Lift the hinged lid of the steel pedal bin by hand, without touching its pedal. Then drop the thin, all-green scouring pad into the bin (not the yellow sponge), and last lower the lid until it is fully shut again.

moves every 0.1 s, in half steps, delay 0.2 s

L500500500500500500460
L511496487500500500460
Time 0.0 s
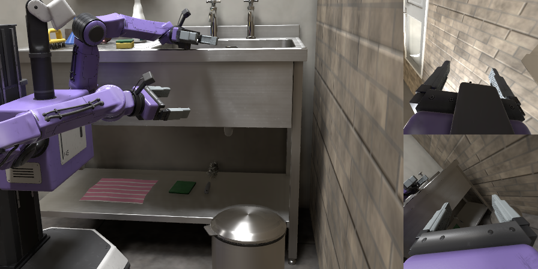C515 R481566580574514566555544429094e383567483 L503529676570507429569520570094e405518657

L525488466503502499463
L547482436507504499500
L565480411512508499500
L573486395516510499500e526512484
L576492388518512500500e529512490
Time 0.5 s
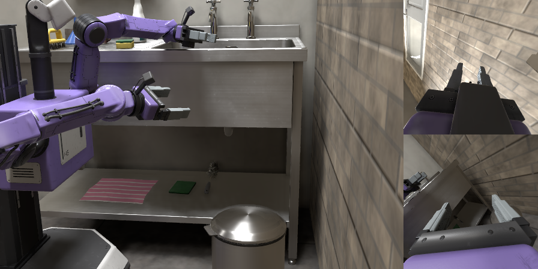C515 R481566580574514566555544429094e383567483 L510527668569509428570517569038e408519654

L573504386522514500500e532512498
L569514385527516500500e541514498
L563530384530520497500e543516499
L555544387534522494500e545518499
L545560393537524493500e542516505
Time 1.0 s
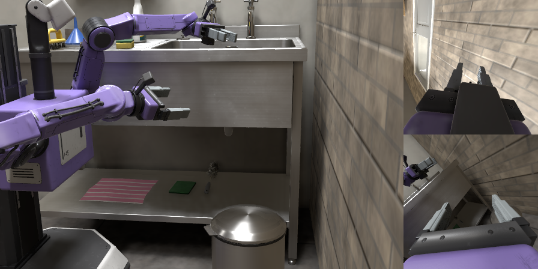C515 R481566580574514566555544429094e383567483 L525528643560522423578505563038e415522652

L535574401537524491500e536514508
L519586414538524490500e527510509
L507596426538524485500e516506508
L494604439537524483500e507500508
L484610450536526482500e502496510
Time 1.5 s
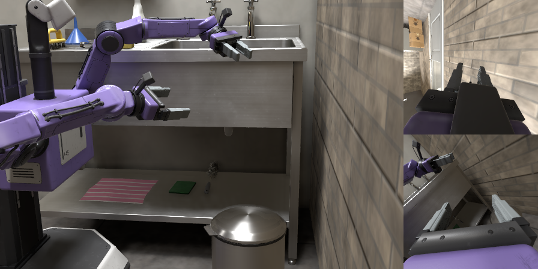C515 R481566580574514566555544429094e383567483 L532544623548540422587485546038e423525653

L473618460535526479500e494492513
L465624467535526479500e491492509
L459626475534524476500e488492507
L454628480532524475500e491494509
L452630485530524475500e492496507
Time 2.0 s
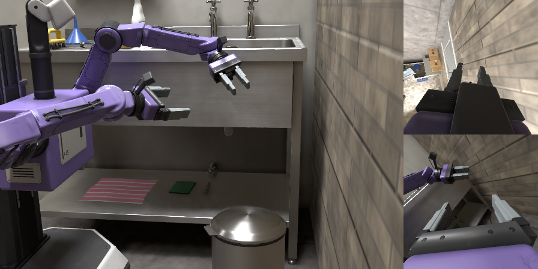C515 R481566580574514566555544429094e383567483 L527569614541553426590462523038e422524655

L450630489530524475500e498496513
L448630493529524476500e504498511
L447628494527522475500e506502505
L446628496526522475500e512508494
L445628498526522475500e517510493
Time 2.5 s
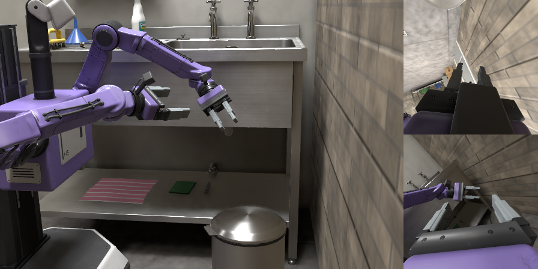C515 R481566580574514566555544429094e383567483 L516597611540561431582443498038e421523658

L446628501526522475500e530512508
L447628503525522476500e537518507
L447628503523522476500e540526491
L448628502523520476500e543534481
L451628501523520476500e548542474
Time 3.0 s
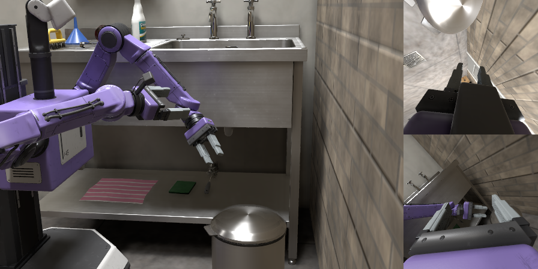C515 R481566580574514566555544429094e383567483 L505624611541565436569432475038e427526658

L454628502522520477500e555550478
L457630501522520477500e562562477
L462630500521518479500e566572479
L470620497520516481500e561574480
L483600494519514485500e551568482
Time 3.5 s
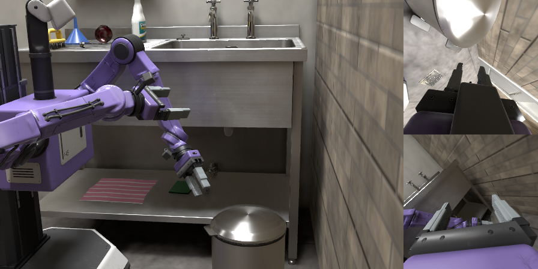C515 R481566580574514566555544429094e383567483 L495652611543568440552427455038e440538653

L494570495e536550491
L500540496507504495500e524532501
L501518498e513516506
hold
hold
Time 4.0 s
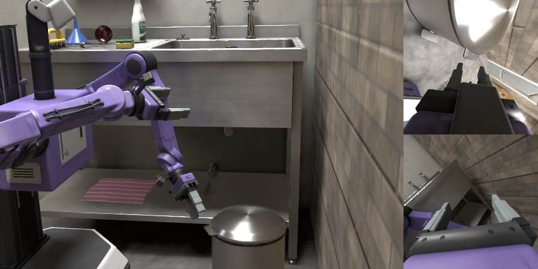C515 R481566580574514566555544429094e383567483 L493667610544570443543428446038e447548651

L500500500
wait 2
L504514495
L511534490
L519550485500502500500
L522552477e527552491
L520540476e524544501
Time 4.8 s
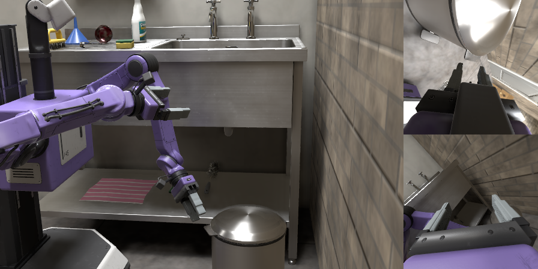C515 R481566580574514566555544429094e383567483 L494670609544570444543428446038e450553650

L517530479e519534507
L513510486500496500500e510514511
L511488490498494504500e501494512
L511466492496488509500
L508452497493482514500
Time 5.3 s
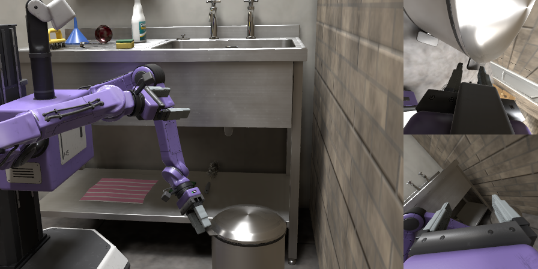C515 R481566580574514566555544429094e383567483 L498678605544570443543428445038e453559650

L509442500489476517500e481452520
L513430502488470521500
L519422502487466523500e474442532
L525414503486464524500e471440533
L532410507486464524500e468442534
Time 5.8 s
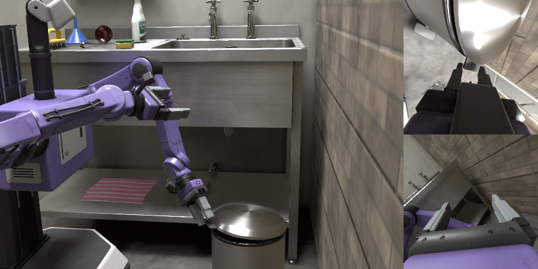C515 R481566580574514566555544429094e383567483 L500668605545571446557431456038e451551654

L540408508486462524500e472448544
L551406514488460525500e480460564
L559402515489460523500
L571398519489460523500
L581396521490460522500
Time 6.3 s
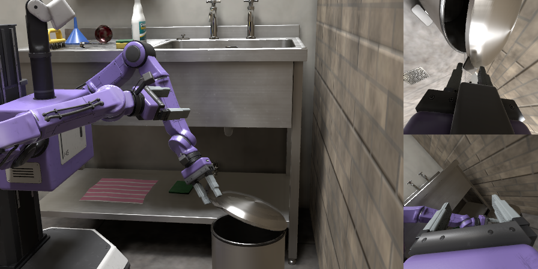C515 R481566580574513566555544429094e383567483 L507650606545575452578440481038e445540663

L591398524490462520500
L598404527494464517500
L605414531495466515500
L610422533496468513500
L615432533497470512500
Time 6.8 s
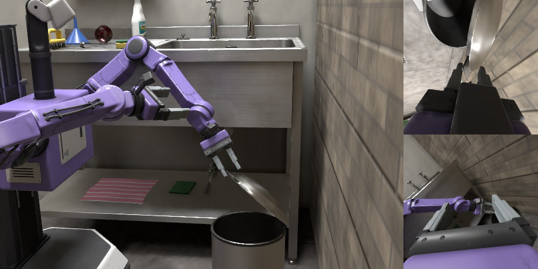C515 R481566580574514566555544429094e383567483 L523629611546579459588454508038e445539678

L619442535498472513500
L617454534499474511500
L609464533501476507500
L590476526500480504500
L568484520501486503500
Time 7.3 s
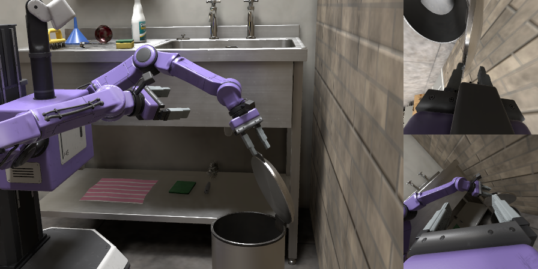C515 R481566580574514566555544429094e383567483 L548615618545583468589463529038e452548676

L545490513500490500500
L528494507
hold
L504498500500500500500
hold
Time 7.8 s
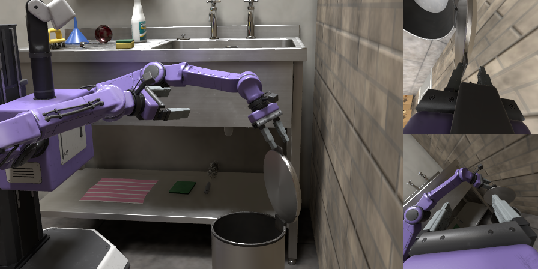C515 R481566580574514566555544429094e383567483 L562611622546585473586466538038e458562667

hold
hold
L486480515503498499540
L471466533504494495540
L458480564506488492540e456402563
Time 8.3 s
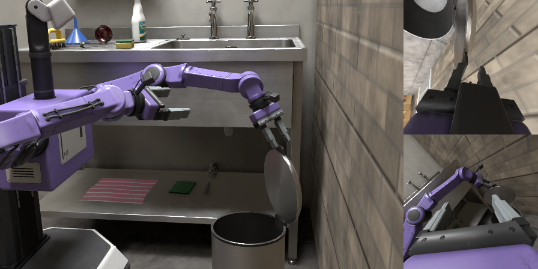C515 R481566580574514566555544429094e383567483 L562611623545585473586466538044e458562667

L452516586508482488519
L459562598508480488500
L468588598510480489500
L479602594511482490500
L485606591513482491500
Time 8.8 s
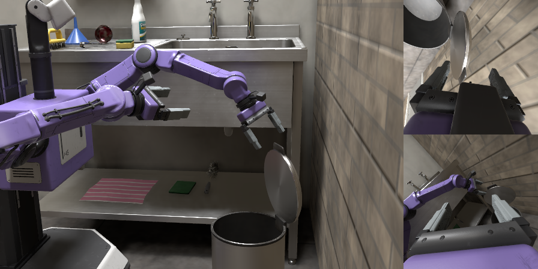C515 R481566580574513566555544429094e383567483 L554613637554582482579458544094e451546677

L488608590515484492500e504504473
L490606590517486493500e509512458
L490604593521488494500e515522447
L491602596522490495500e520534441
L491598600526490497500
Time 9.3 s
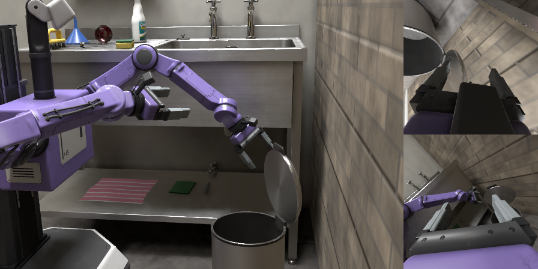C515 R481566580574514566555544429094e383567483 L551638659561579499570447548094e451546674

L492596605530492499500
L492592607533492500500
L493588612537494502500
L489584615540496504500
L488580616544498506500
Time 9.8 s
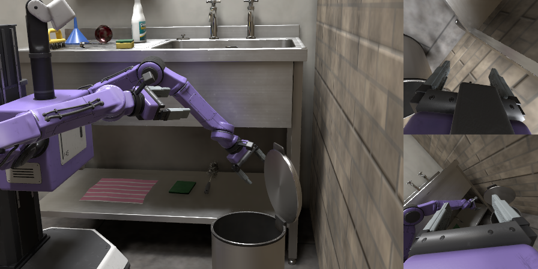C515 R481566580574514566555544429094e383567483 L549659681561577519567437540094e456558662

L485576617545498508500
L485570619547498509500
L481566622548500512500
L479562621547502514500
L475558621546504516500e503608508
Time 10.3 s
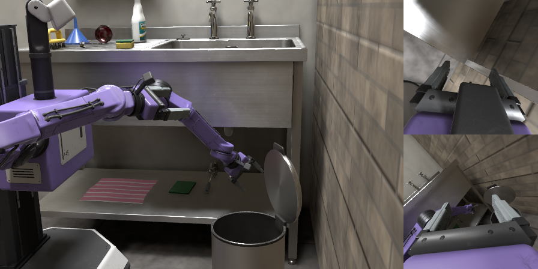C515 R481566580574514566555544429094e383567483 L546675707556570544571432519094e460579655

L469554623546504516500e500606518
L462550624547504518500e495600524
L458544624544504519500e492590534
L456538614537506520500
L459528598529506518500
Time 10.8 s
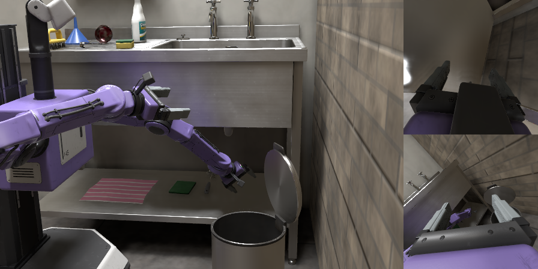C515 R481566580574514566555544429094e383567483 L539686733549559564579439495094e460600659

L471518564519504511500
hold
hold
hold
hold
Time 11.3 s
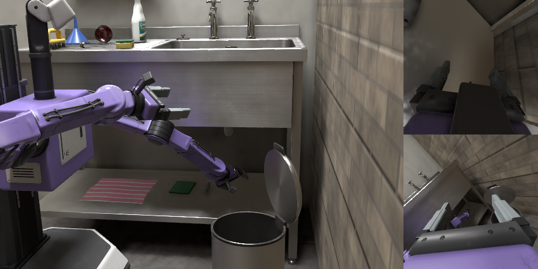C515 R481566580574514566555544429094e383567483 L534690746547554570583447485094e459608664

L477500520505502504500
L455500543510502507500
L425502568514506511500
L408504580517508515500
L396510583519510520500
L393516579519510525500e432606494
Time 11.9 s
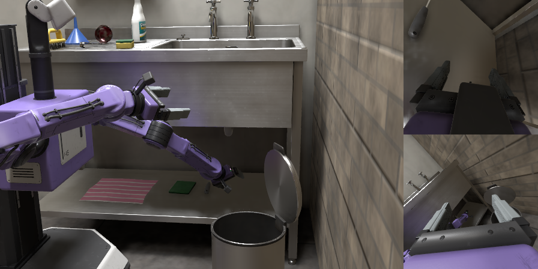C515 R481566580574514566555544429094e383567483 L526690754546552572585452481094e455618660

L389524573516510532500
L386530569513510537500
L385530564506510543500
L384526560497508543500
L391510560484504541500
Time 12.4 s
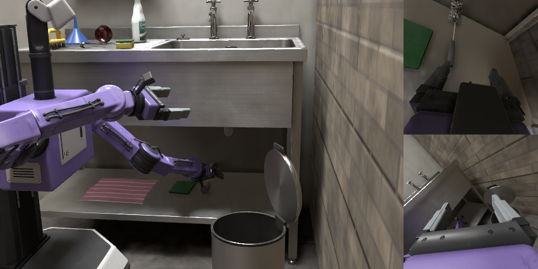C515 R481566580574514566555544429094e383567483 L502695770540553575592474469094e442636660

L396496563474498536500
L407486568466492530500e535474566
L417490571461488526500e538464587
L433514574461486521500
L449542573465488517500
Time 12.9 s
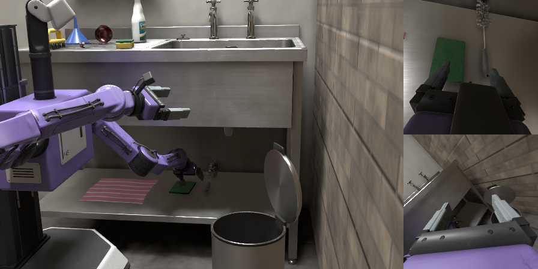C515 R481566580574514566555544429094e383567483 L480696783524572565595495470094e444636671

L469560560474492512500
L484558541
L497542521494498504500
L500524509
L501510503
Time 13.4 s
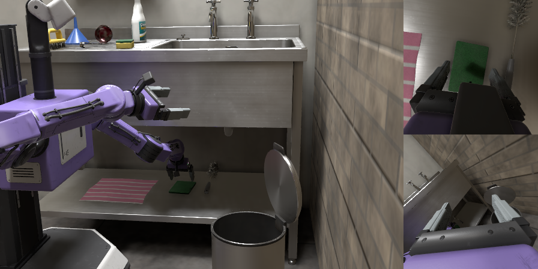C515 R481566580574514566555544429094e383567483 L471705796512586550597500477094e444632692

hold
hold
L500500500
L499504502
L501508503e491510505
L501512503
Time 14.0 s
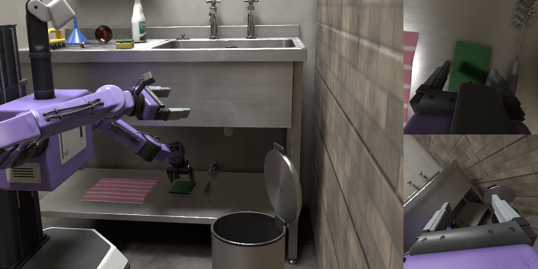C515 R481566580574514566555544429094e383567483 L471707797511586550597500478094e443632693

L503514504
L501512503
L501512503
L502512501501500498500
L499514502
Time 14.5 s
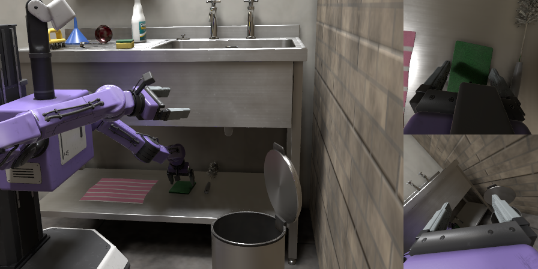C515 R481566580574514566555544429094e383567483 L472710798511586550597500478094e442634695

L499514502
L500514500
L500514500
L500514500
L500516500
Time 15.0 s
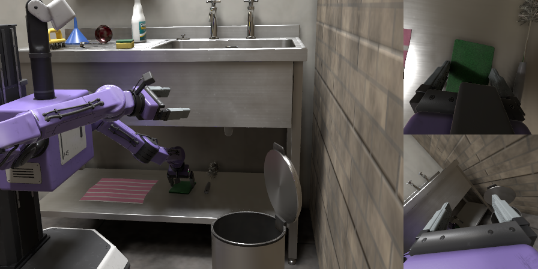C515 R481566580574514566555544429094e383567483 L472713798512586550598500478094e440635696

L501518498
L501500498
hold
hold
L498502499
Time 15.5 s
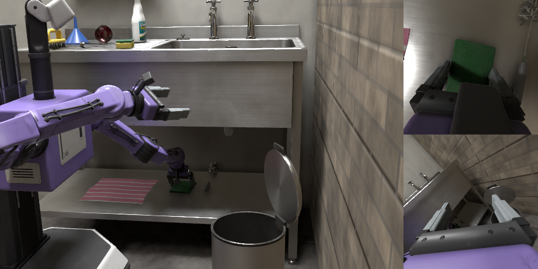C515 R481566580574514566555544429094e383567483 L472713798513585550598499478094e440635696

hold
hold
L498502499499500502490
L500502500499500502490
L500502500499500502490
L500502500500500500490
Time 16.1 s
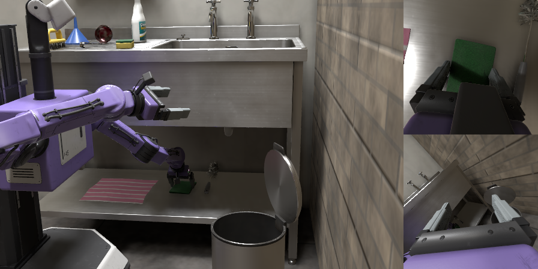C515 R481566580574513566555544429094e383567483 L472713798512586550597500478085e441635697

L498502499500500500490
L498502499500500500490
L498502499499500502490
L500502500499500502490
L500502500500500500490
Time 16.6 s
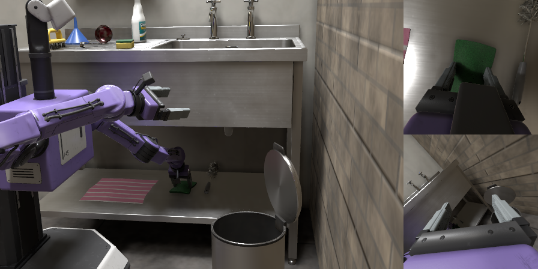C515 R481566580574513566555544429094e383567483 L472713798512586550598499478066e441634696

L500502500500500500490
L497502501500500500490
L497502501501500503490
L497502501501500503490
L500502500500500500490
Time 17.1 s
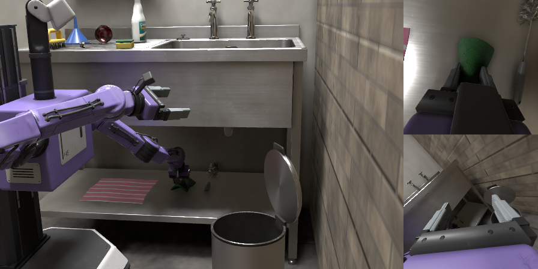C515 R481566580574513566555544429094e383567483 L472713798512586550597499478038e441634696

L500502500500500500490
L500502500500500500490
L498502499499500502490
L498502499499500502490
L498502499499500502490
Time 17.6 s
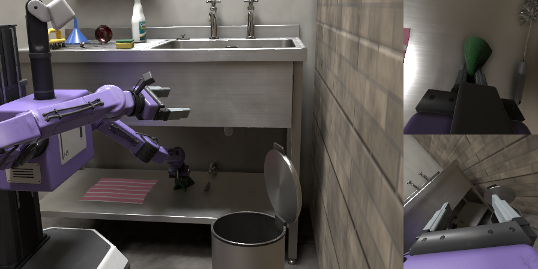C515 R481566580574513566555544429094e383567483 L472713798512586550597499478020e441634696

L499502502500500500493
L500504500500500500493
L500504500500500500495
L498500499500500500495
L498488499499500502495
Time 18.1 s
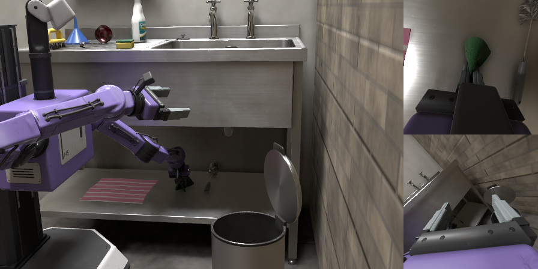C515 R481566580574513566555544429094e383567483 L472713798512586550598499478010e441634696

L497472501
L499452502e518488482
L499440502e519486478
L502452501e515490483
Le509492491
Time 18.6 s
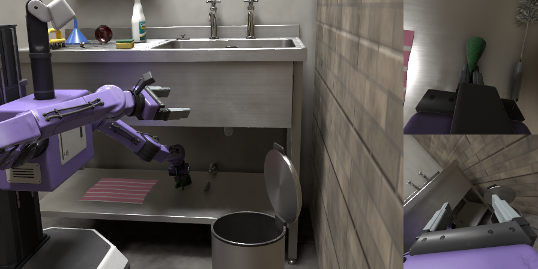C515 R481566580574514566555544429094e383567483 L471708798511586550597500478010e444633694

hold
hold
hold
hold
hold
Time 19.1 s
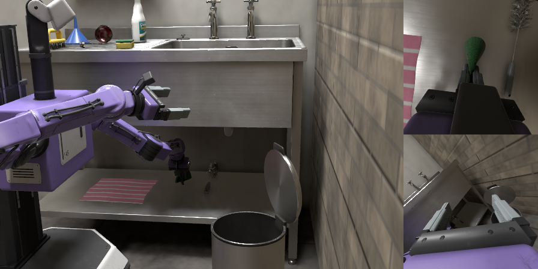C515 R481566580574514566555544429094e383567483 L472703798511586550598500478010e445632693

hold
hold
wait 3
Le511484501
Le526462506
Le538440514
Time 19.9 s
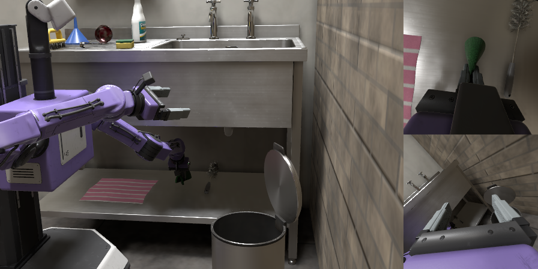C515 R481566580574514566555544429094e383567483 L472703798511586550597500478010e445632693

L500500500e539428521
Le533426527
Le527426531
L500498500500500500500e520426536
L499498502500500500500
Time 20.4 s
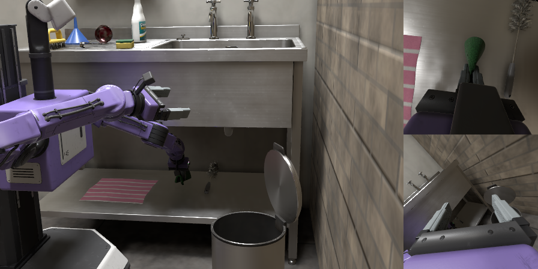C515 R481566580574514566555544429094e383567483 L471704797511586549597500477010e452618697

hold
hold
hold
hold
hold
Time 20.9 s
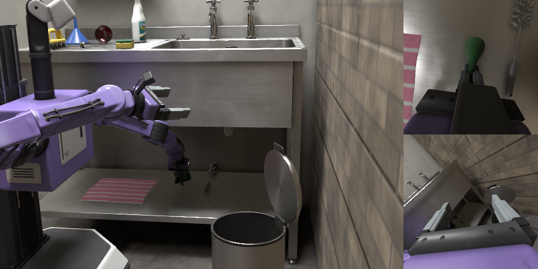C515 R481566580574514566555544429094e383567483 L471704797511586549597500477010e452618697

hold
Le490528489
Le478550481
L500500500e467568475
Le460568481
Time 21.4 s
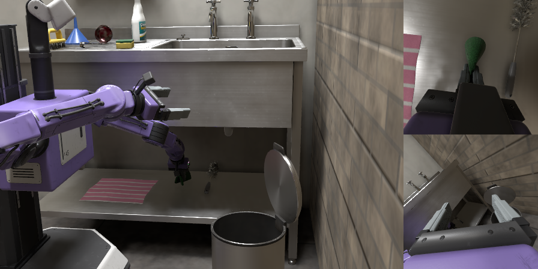C515 R481566580574514566555544429094e383567483 L471704798511586549597500478010e452619697

Le456566485
Le455560492
hold
hold
hold
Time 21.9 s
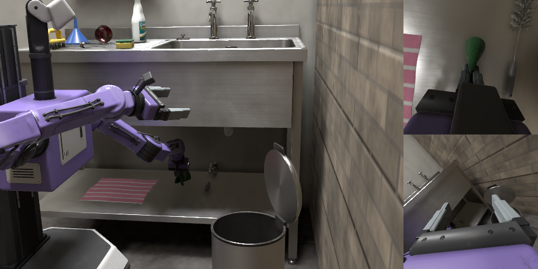C515 R481566580574514566555544429094e383567483 L471704798511586549597500478010e444633693

hold
hold
hold
hold
hold
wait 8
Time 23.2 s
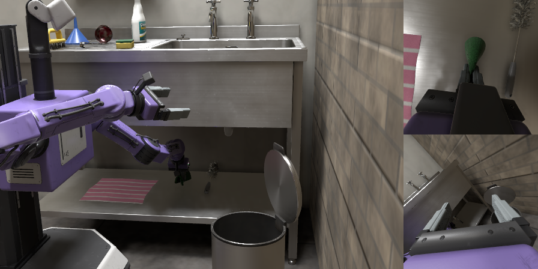C515 R481566580574514566555544429094e383567483 L471704798511586549597500477010e442635693

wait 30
L513474491504500497500e519486480
L530446484508500493500e539466461
L557422470515502487500e550456438
L574416462520502481500
L591422455525502476500
L600426453526502473500e515488423
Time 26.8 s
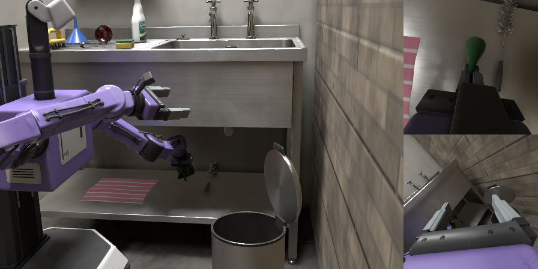C515 R481566580574514566555544429094e383567483 L479693793517582555597496476010e449629684

L608436450525502472500e504496431
L609444448524504469500e498502439
L613456446523504467500e496504449
L616466443521504466500e494504457
L619480442519504465500
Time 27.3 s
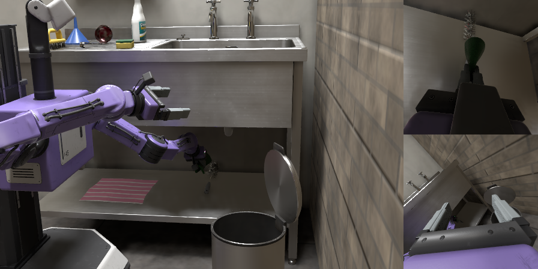C515 R481566580574514566555544429094e383567483 L499681784532567567595482473010e451627672

L617494441517506466500
L616508440512506466500
L613520437508508466500
L610532433502508468500
L603538430497506470500
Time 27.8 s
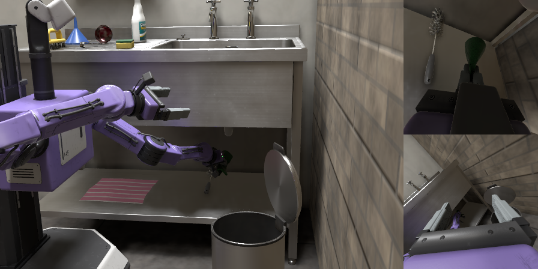C515 R481566580574514566555544429094e383567483 L524678772549548573587463467010e450627666

L598540421492506471500
L591534413485504475500
L574524411483504481500
L554514420482502487500
L530508443
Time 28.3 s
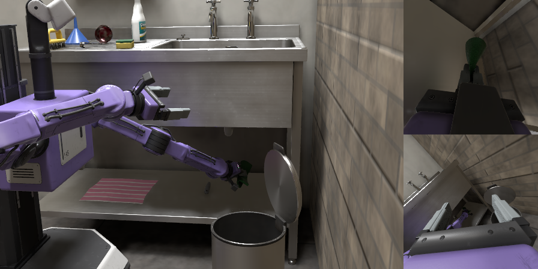C515 R481566580574514566555544429094e383567483 L546686754561539569574442466010e456619674

L514504471493500497500
hold
hold
hold
hold
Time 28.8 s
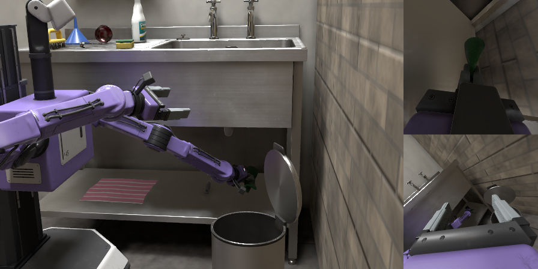C515 R481566580574514566555544429094e383567483 L550687747563541566572438470010e456618674

hold
hold
hold
hold
hold
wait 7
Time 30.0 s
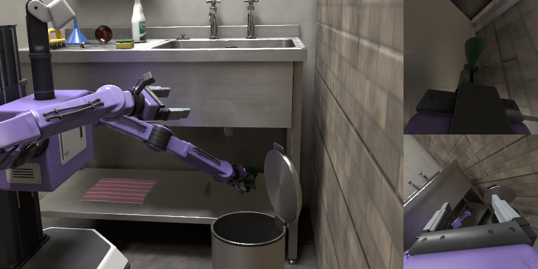C515 R481566580574514566555544429094e383567483 L550687747563541566572438470010e456618674

hold
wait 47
L500498496499500502500
L497492474491496505500
L493482446483492507500
L485472411474490512500
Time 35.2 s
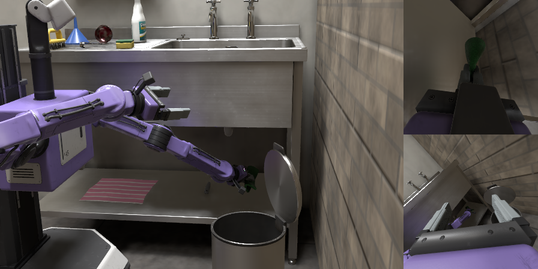C515 R481566580574514566555544429094e383567483 L550687746563542566573438470010e457617673

L480466386470492516500
L476462371469494518500
L477460364471496519500
L476458362473500520500
L476458362474504521500e494376488
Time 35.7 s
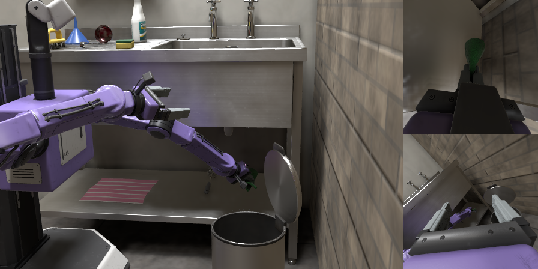C515 R481566580574513566555544429094e383567483 L547681726555559560579441485010e461592660

L476456362475506519500
L478456363478508518500
L477454364480510519500
L477454364481512517500
L476454366481514517500e478428509
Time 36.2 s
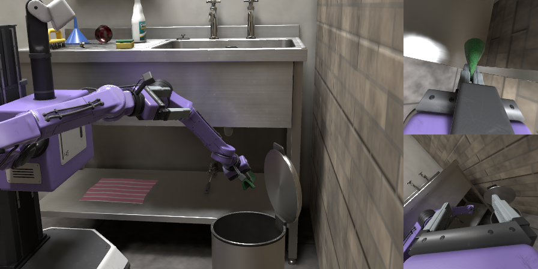C515 R481566580574513566555544429094e383567483 L542672697547575547586450492010e459569658

L476454366481514517500e479438507
L476454366482516518500
L477452364483518516500
L477452364484520515500
L479450365484522515500
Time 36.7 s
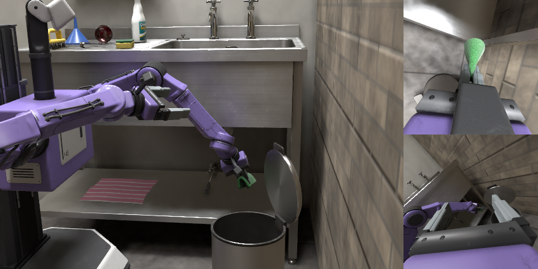C515 R481566580574513566555544429094e383567483 L537662669542585532591460489010e454556659

L480450366484524515500e487476505
L483452365484526515500e489484499
L488458363483530512500
L495470364482534509500
L503512384481534507500
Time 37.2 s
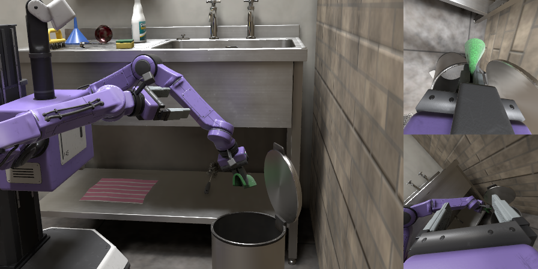C515 R481566580574514566555544429094e383567483 L533652640536592515592467477010e452551659

L510560407483532503500
L512606439486526502500e537584493
L510626461489520499500
L505632476494514499500
L501628485496508500500
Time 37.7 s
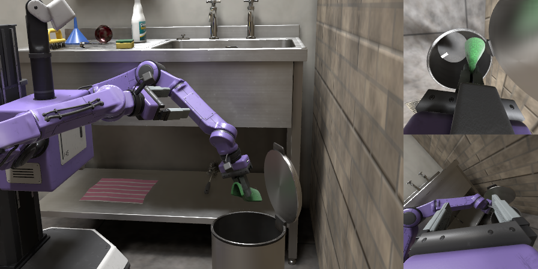C515 R481566580574514566555544429094e383567483 L534657620534594498586468461010e456559659

L499610488497506501500
L499584493497504501500
L500550496
L501524498
hold
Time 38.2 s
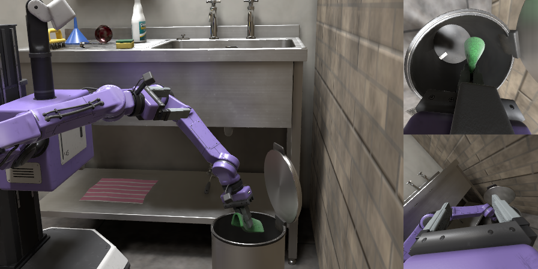C515 R481566580574514566555544429094e383567483 L534682616533594492584467456010e461579657

hold
hold
hold
hold
L499500502500500500540
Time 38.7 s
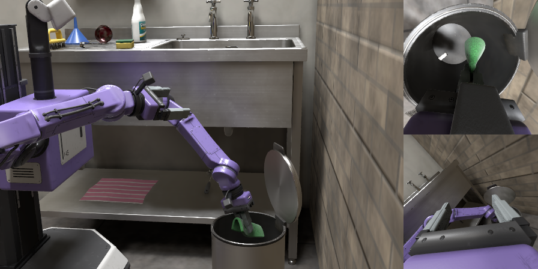C515 R481566580574514566555544429094e383567483 L534685616533594492583467456010e461582656

L499500502500500500540
L500500500500500500540
L500500500500500500540
L500500500500500500526
hold
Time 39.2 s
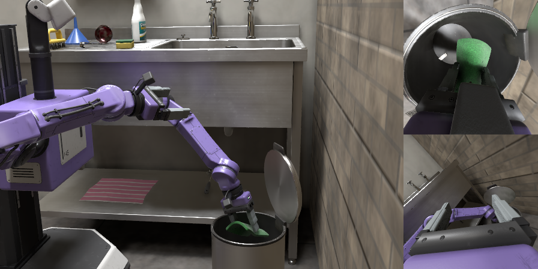C515 R481566580574514566555544429094e383567483 L534685616533594492583467456068e461582657

L500496500
L500474500
L498444499498498499500e496450500
L498410499496496498500
L496388498496494500500
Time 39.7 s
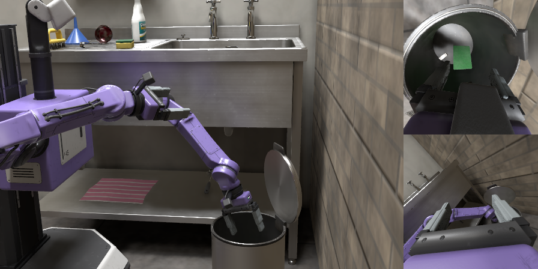C515 R481566580574514566555544429094e383567483 L534683616533594492583467456094e461578657

L494376499495490502500
L492372498493488501500
L488372497490486502500e470412521
L490370497488484501500
L490370497486480502500
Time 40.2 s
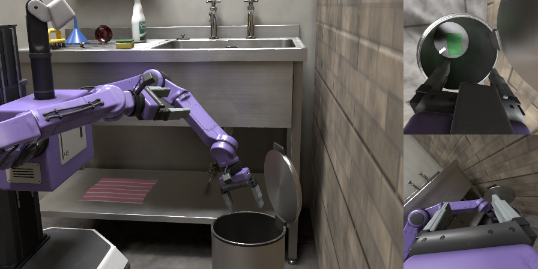C515 R481566580574513566555544429094e383567483 L533662615534594490585465462094e458563660

L490370497486476502500
L493372501484472501500
L498372504482468500500e460440523
L511374510478464500500e464448520
L523376516478462500500
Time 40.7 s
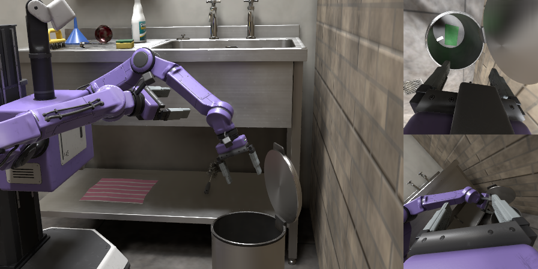C515 R481566580574513566555544429094e383567483 L531632615536592486591462481094e448544667

L542388523479462498500
L559402529479462497500
L583432531480462495500
L599466530480462495500
L602510518485468495500
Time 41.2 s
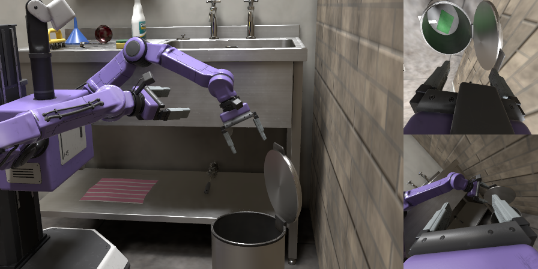C515 R481566580574513566555544429094e383567483 L539607619541589482591460513094e445540670

L592542507488476497500
L567556499493486497500
L545552495496492498500
L525534494
L512520494
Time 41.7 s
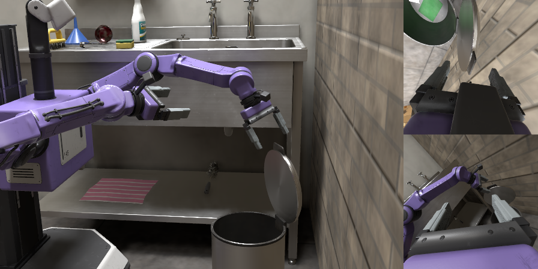C515 R481566580574514566555544429094e383567483 L557611622547587482586461534094e455555664

hold
hold
L500500500
hold
hold
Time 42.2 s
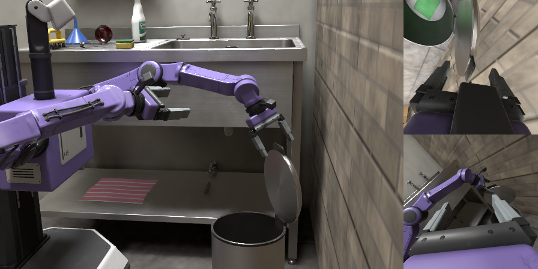C515 R481566580574514566555544429094e383567483 L559614621547586482585461535094e456558663

L500500500500500500460
L500500500500500500460
L500500500500500500460
L500500500500500500469
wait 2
L492500498498502499500
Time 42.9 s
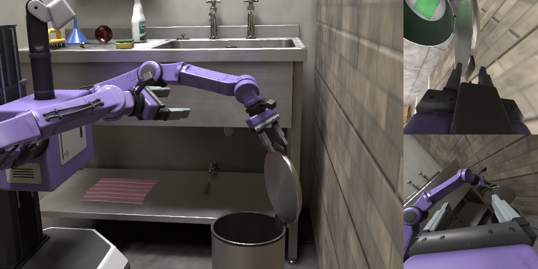C515 R481566580574514566555544429094e383567483 L560614621547586482585461535034e456558663

L469500491496506498500
L440502482495512497500
L407512473495518497500
L387524467493524497500
L379542466493528497500
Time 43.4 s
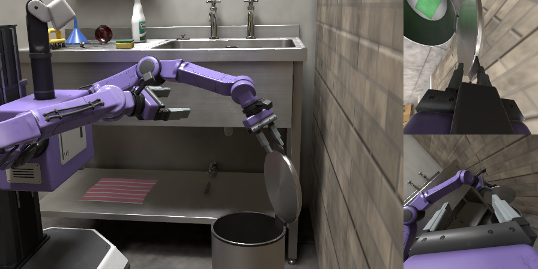C515 R481566580574514566555544429094e383567483 L554615620548585479586460532035e452549669

L379556466495532496500
L383568466496534494500
L389576468499538493500
L394582471498540490500
L404586474502542487500
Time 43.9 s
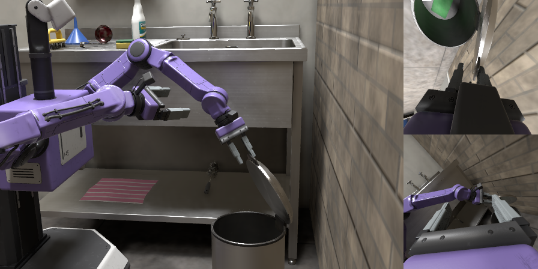C515 R481566580574513566555544429094e383567483 L531623613546582467589458517034e446540677

L416590477502542486500
L427590480503542484500
L440586486504542482500
L450580489505542480500e516520454
L459578493508542479500e516524452
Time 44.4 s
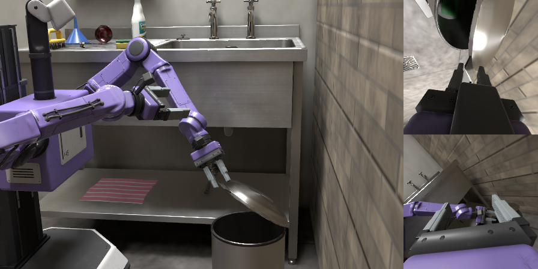C515 R481566580574514566555544429094e383567483 L510643607541578453584448487035e446540673

L467574495509540478500e517530451
L470574497509540478500e517534446
L475570497508540475500e518540449
L481568498508538475500e519544451
L487564498507536477500e518546458
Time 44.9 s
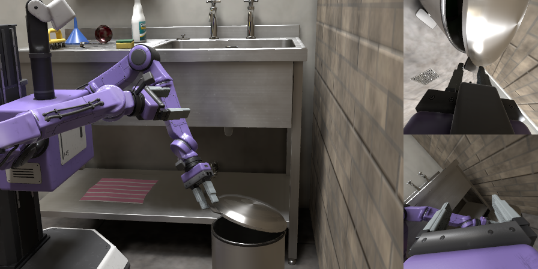C515 R481566580574514566555544429094e383567483 L502660606538575445567437461035e450547662

L492554498508530479500e516542468
L496542498506524483500e512536475
L496530498503518488500e510526485
L498522499502512492500
L500514500501508494500
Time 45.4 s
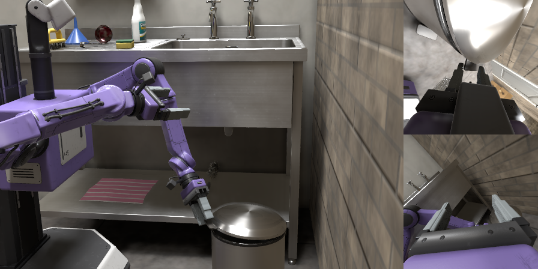C515 R481566580574514566555544429094e383567483 L499671605536572441547431445035e453554656

L499512502503506495500
L500508500502506496500
L500508500502506496500
L500508500502504496500
L499510502500504496500
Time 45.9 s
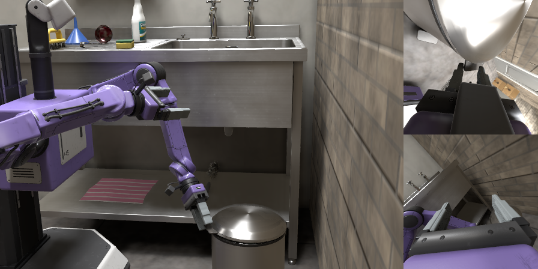C515 R481566580574514566555544429094e383567483 L499675605535571439538430440035e454558654

L496514505
L493514505501502498500
hold
L496504503
hold
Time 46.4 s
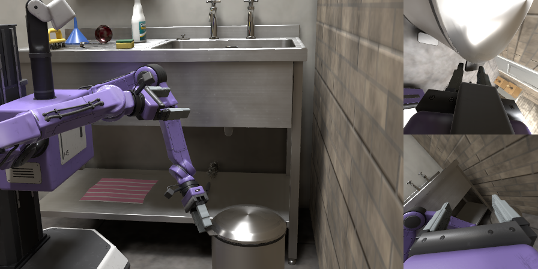C515 R481566580574514566555544429094e383567483 L498677606535570438535429439034e455560653

hold
hold
L490482515500500500540
L480466532502500501540
L460448556507500503540
L444444570515502510525
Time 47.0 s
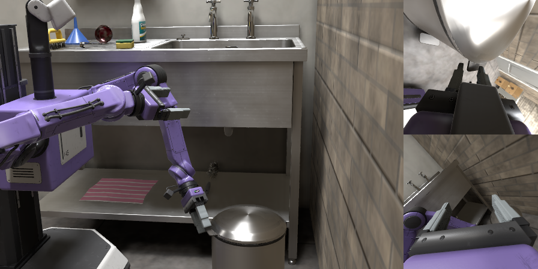C515 R481566580574514566555544429094e383567483 L498677607535571439535429439054e454557654

L427448582524502514500
L421454584531500519500
L426466575532500517500
L440474560528500516500
L462486537
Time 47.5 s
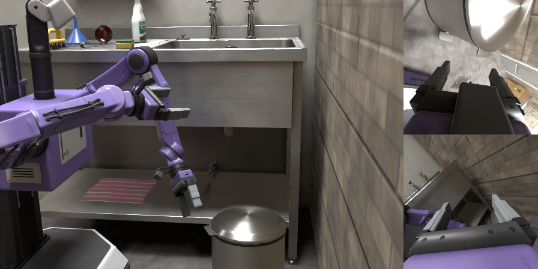C515 R481566580574513566555544429094e383567483 L484666623529581449541442430094e443539659

L482494518
L495500506504500502500
hold
hold
hold
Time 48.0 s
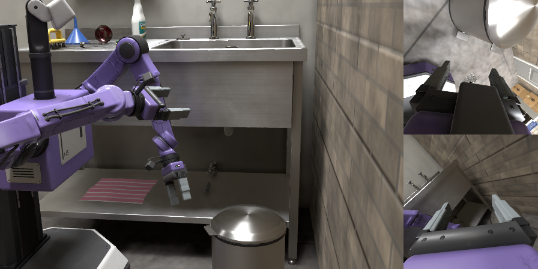C515 R481566580574514566555544429094e383567483 L478663629524587458543451424094e440535660

hold
hold
hold
hold
hold
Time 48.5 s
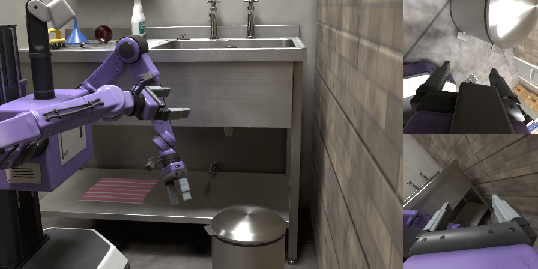C515 R481566580574514566555544429094e383567483 L478663629524588458543452424094e440535660

hold
hold
hold
hold
hold
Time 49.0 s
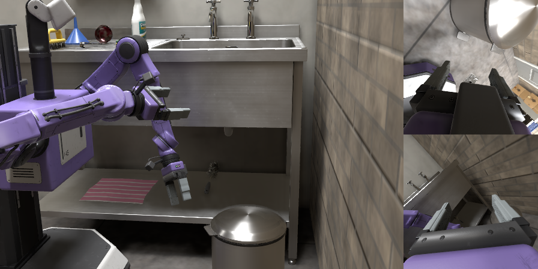C515 R481566580574514566555544429094e383567483 L478663629524588458543452424094e440535660

done
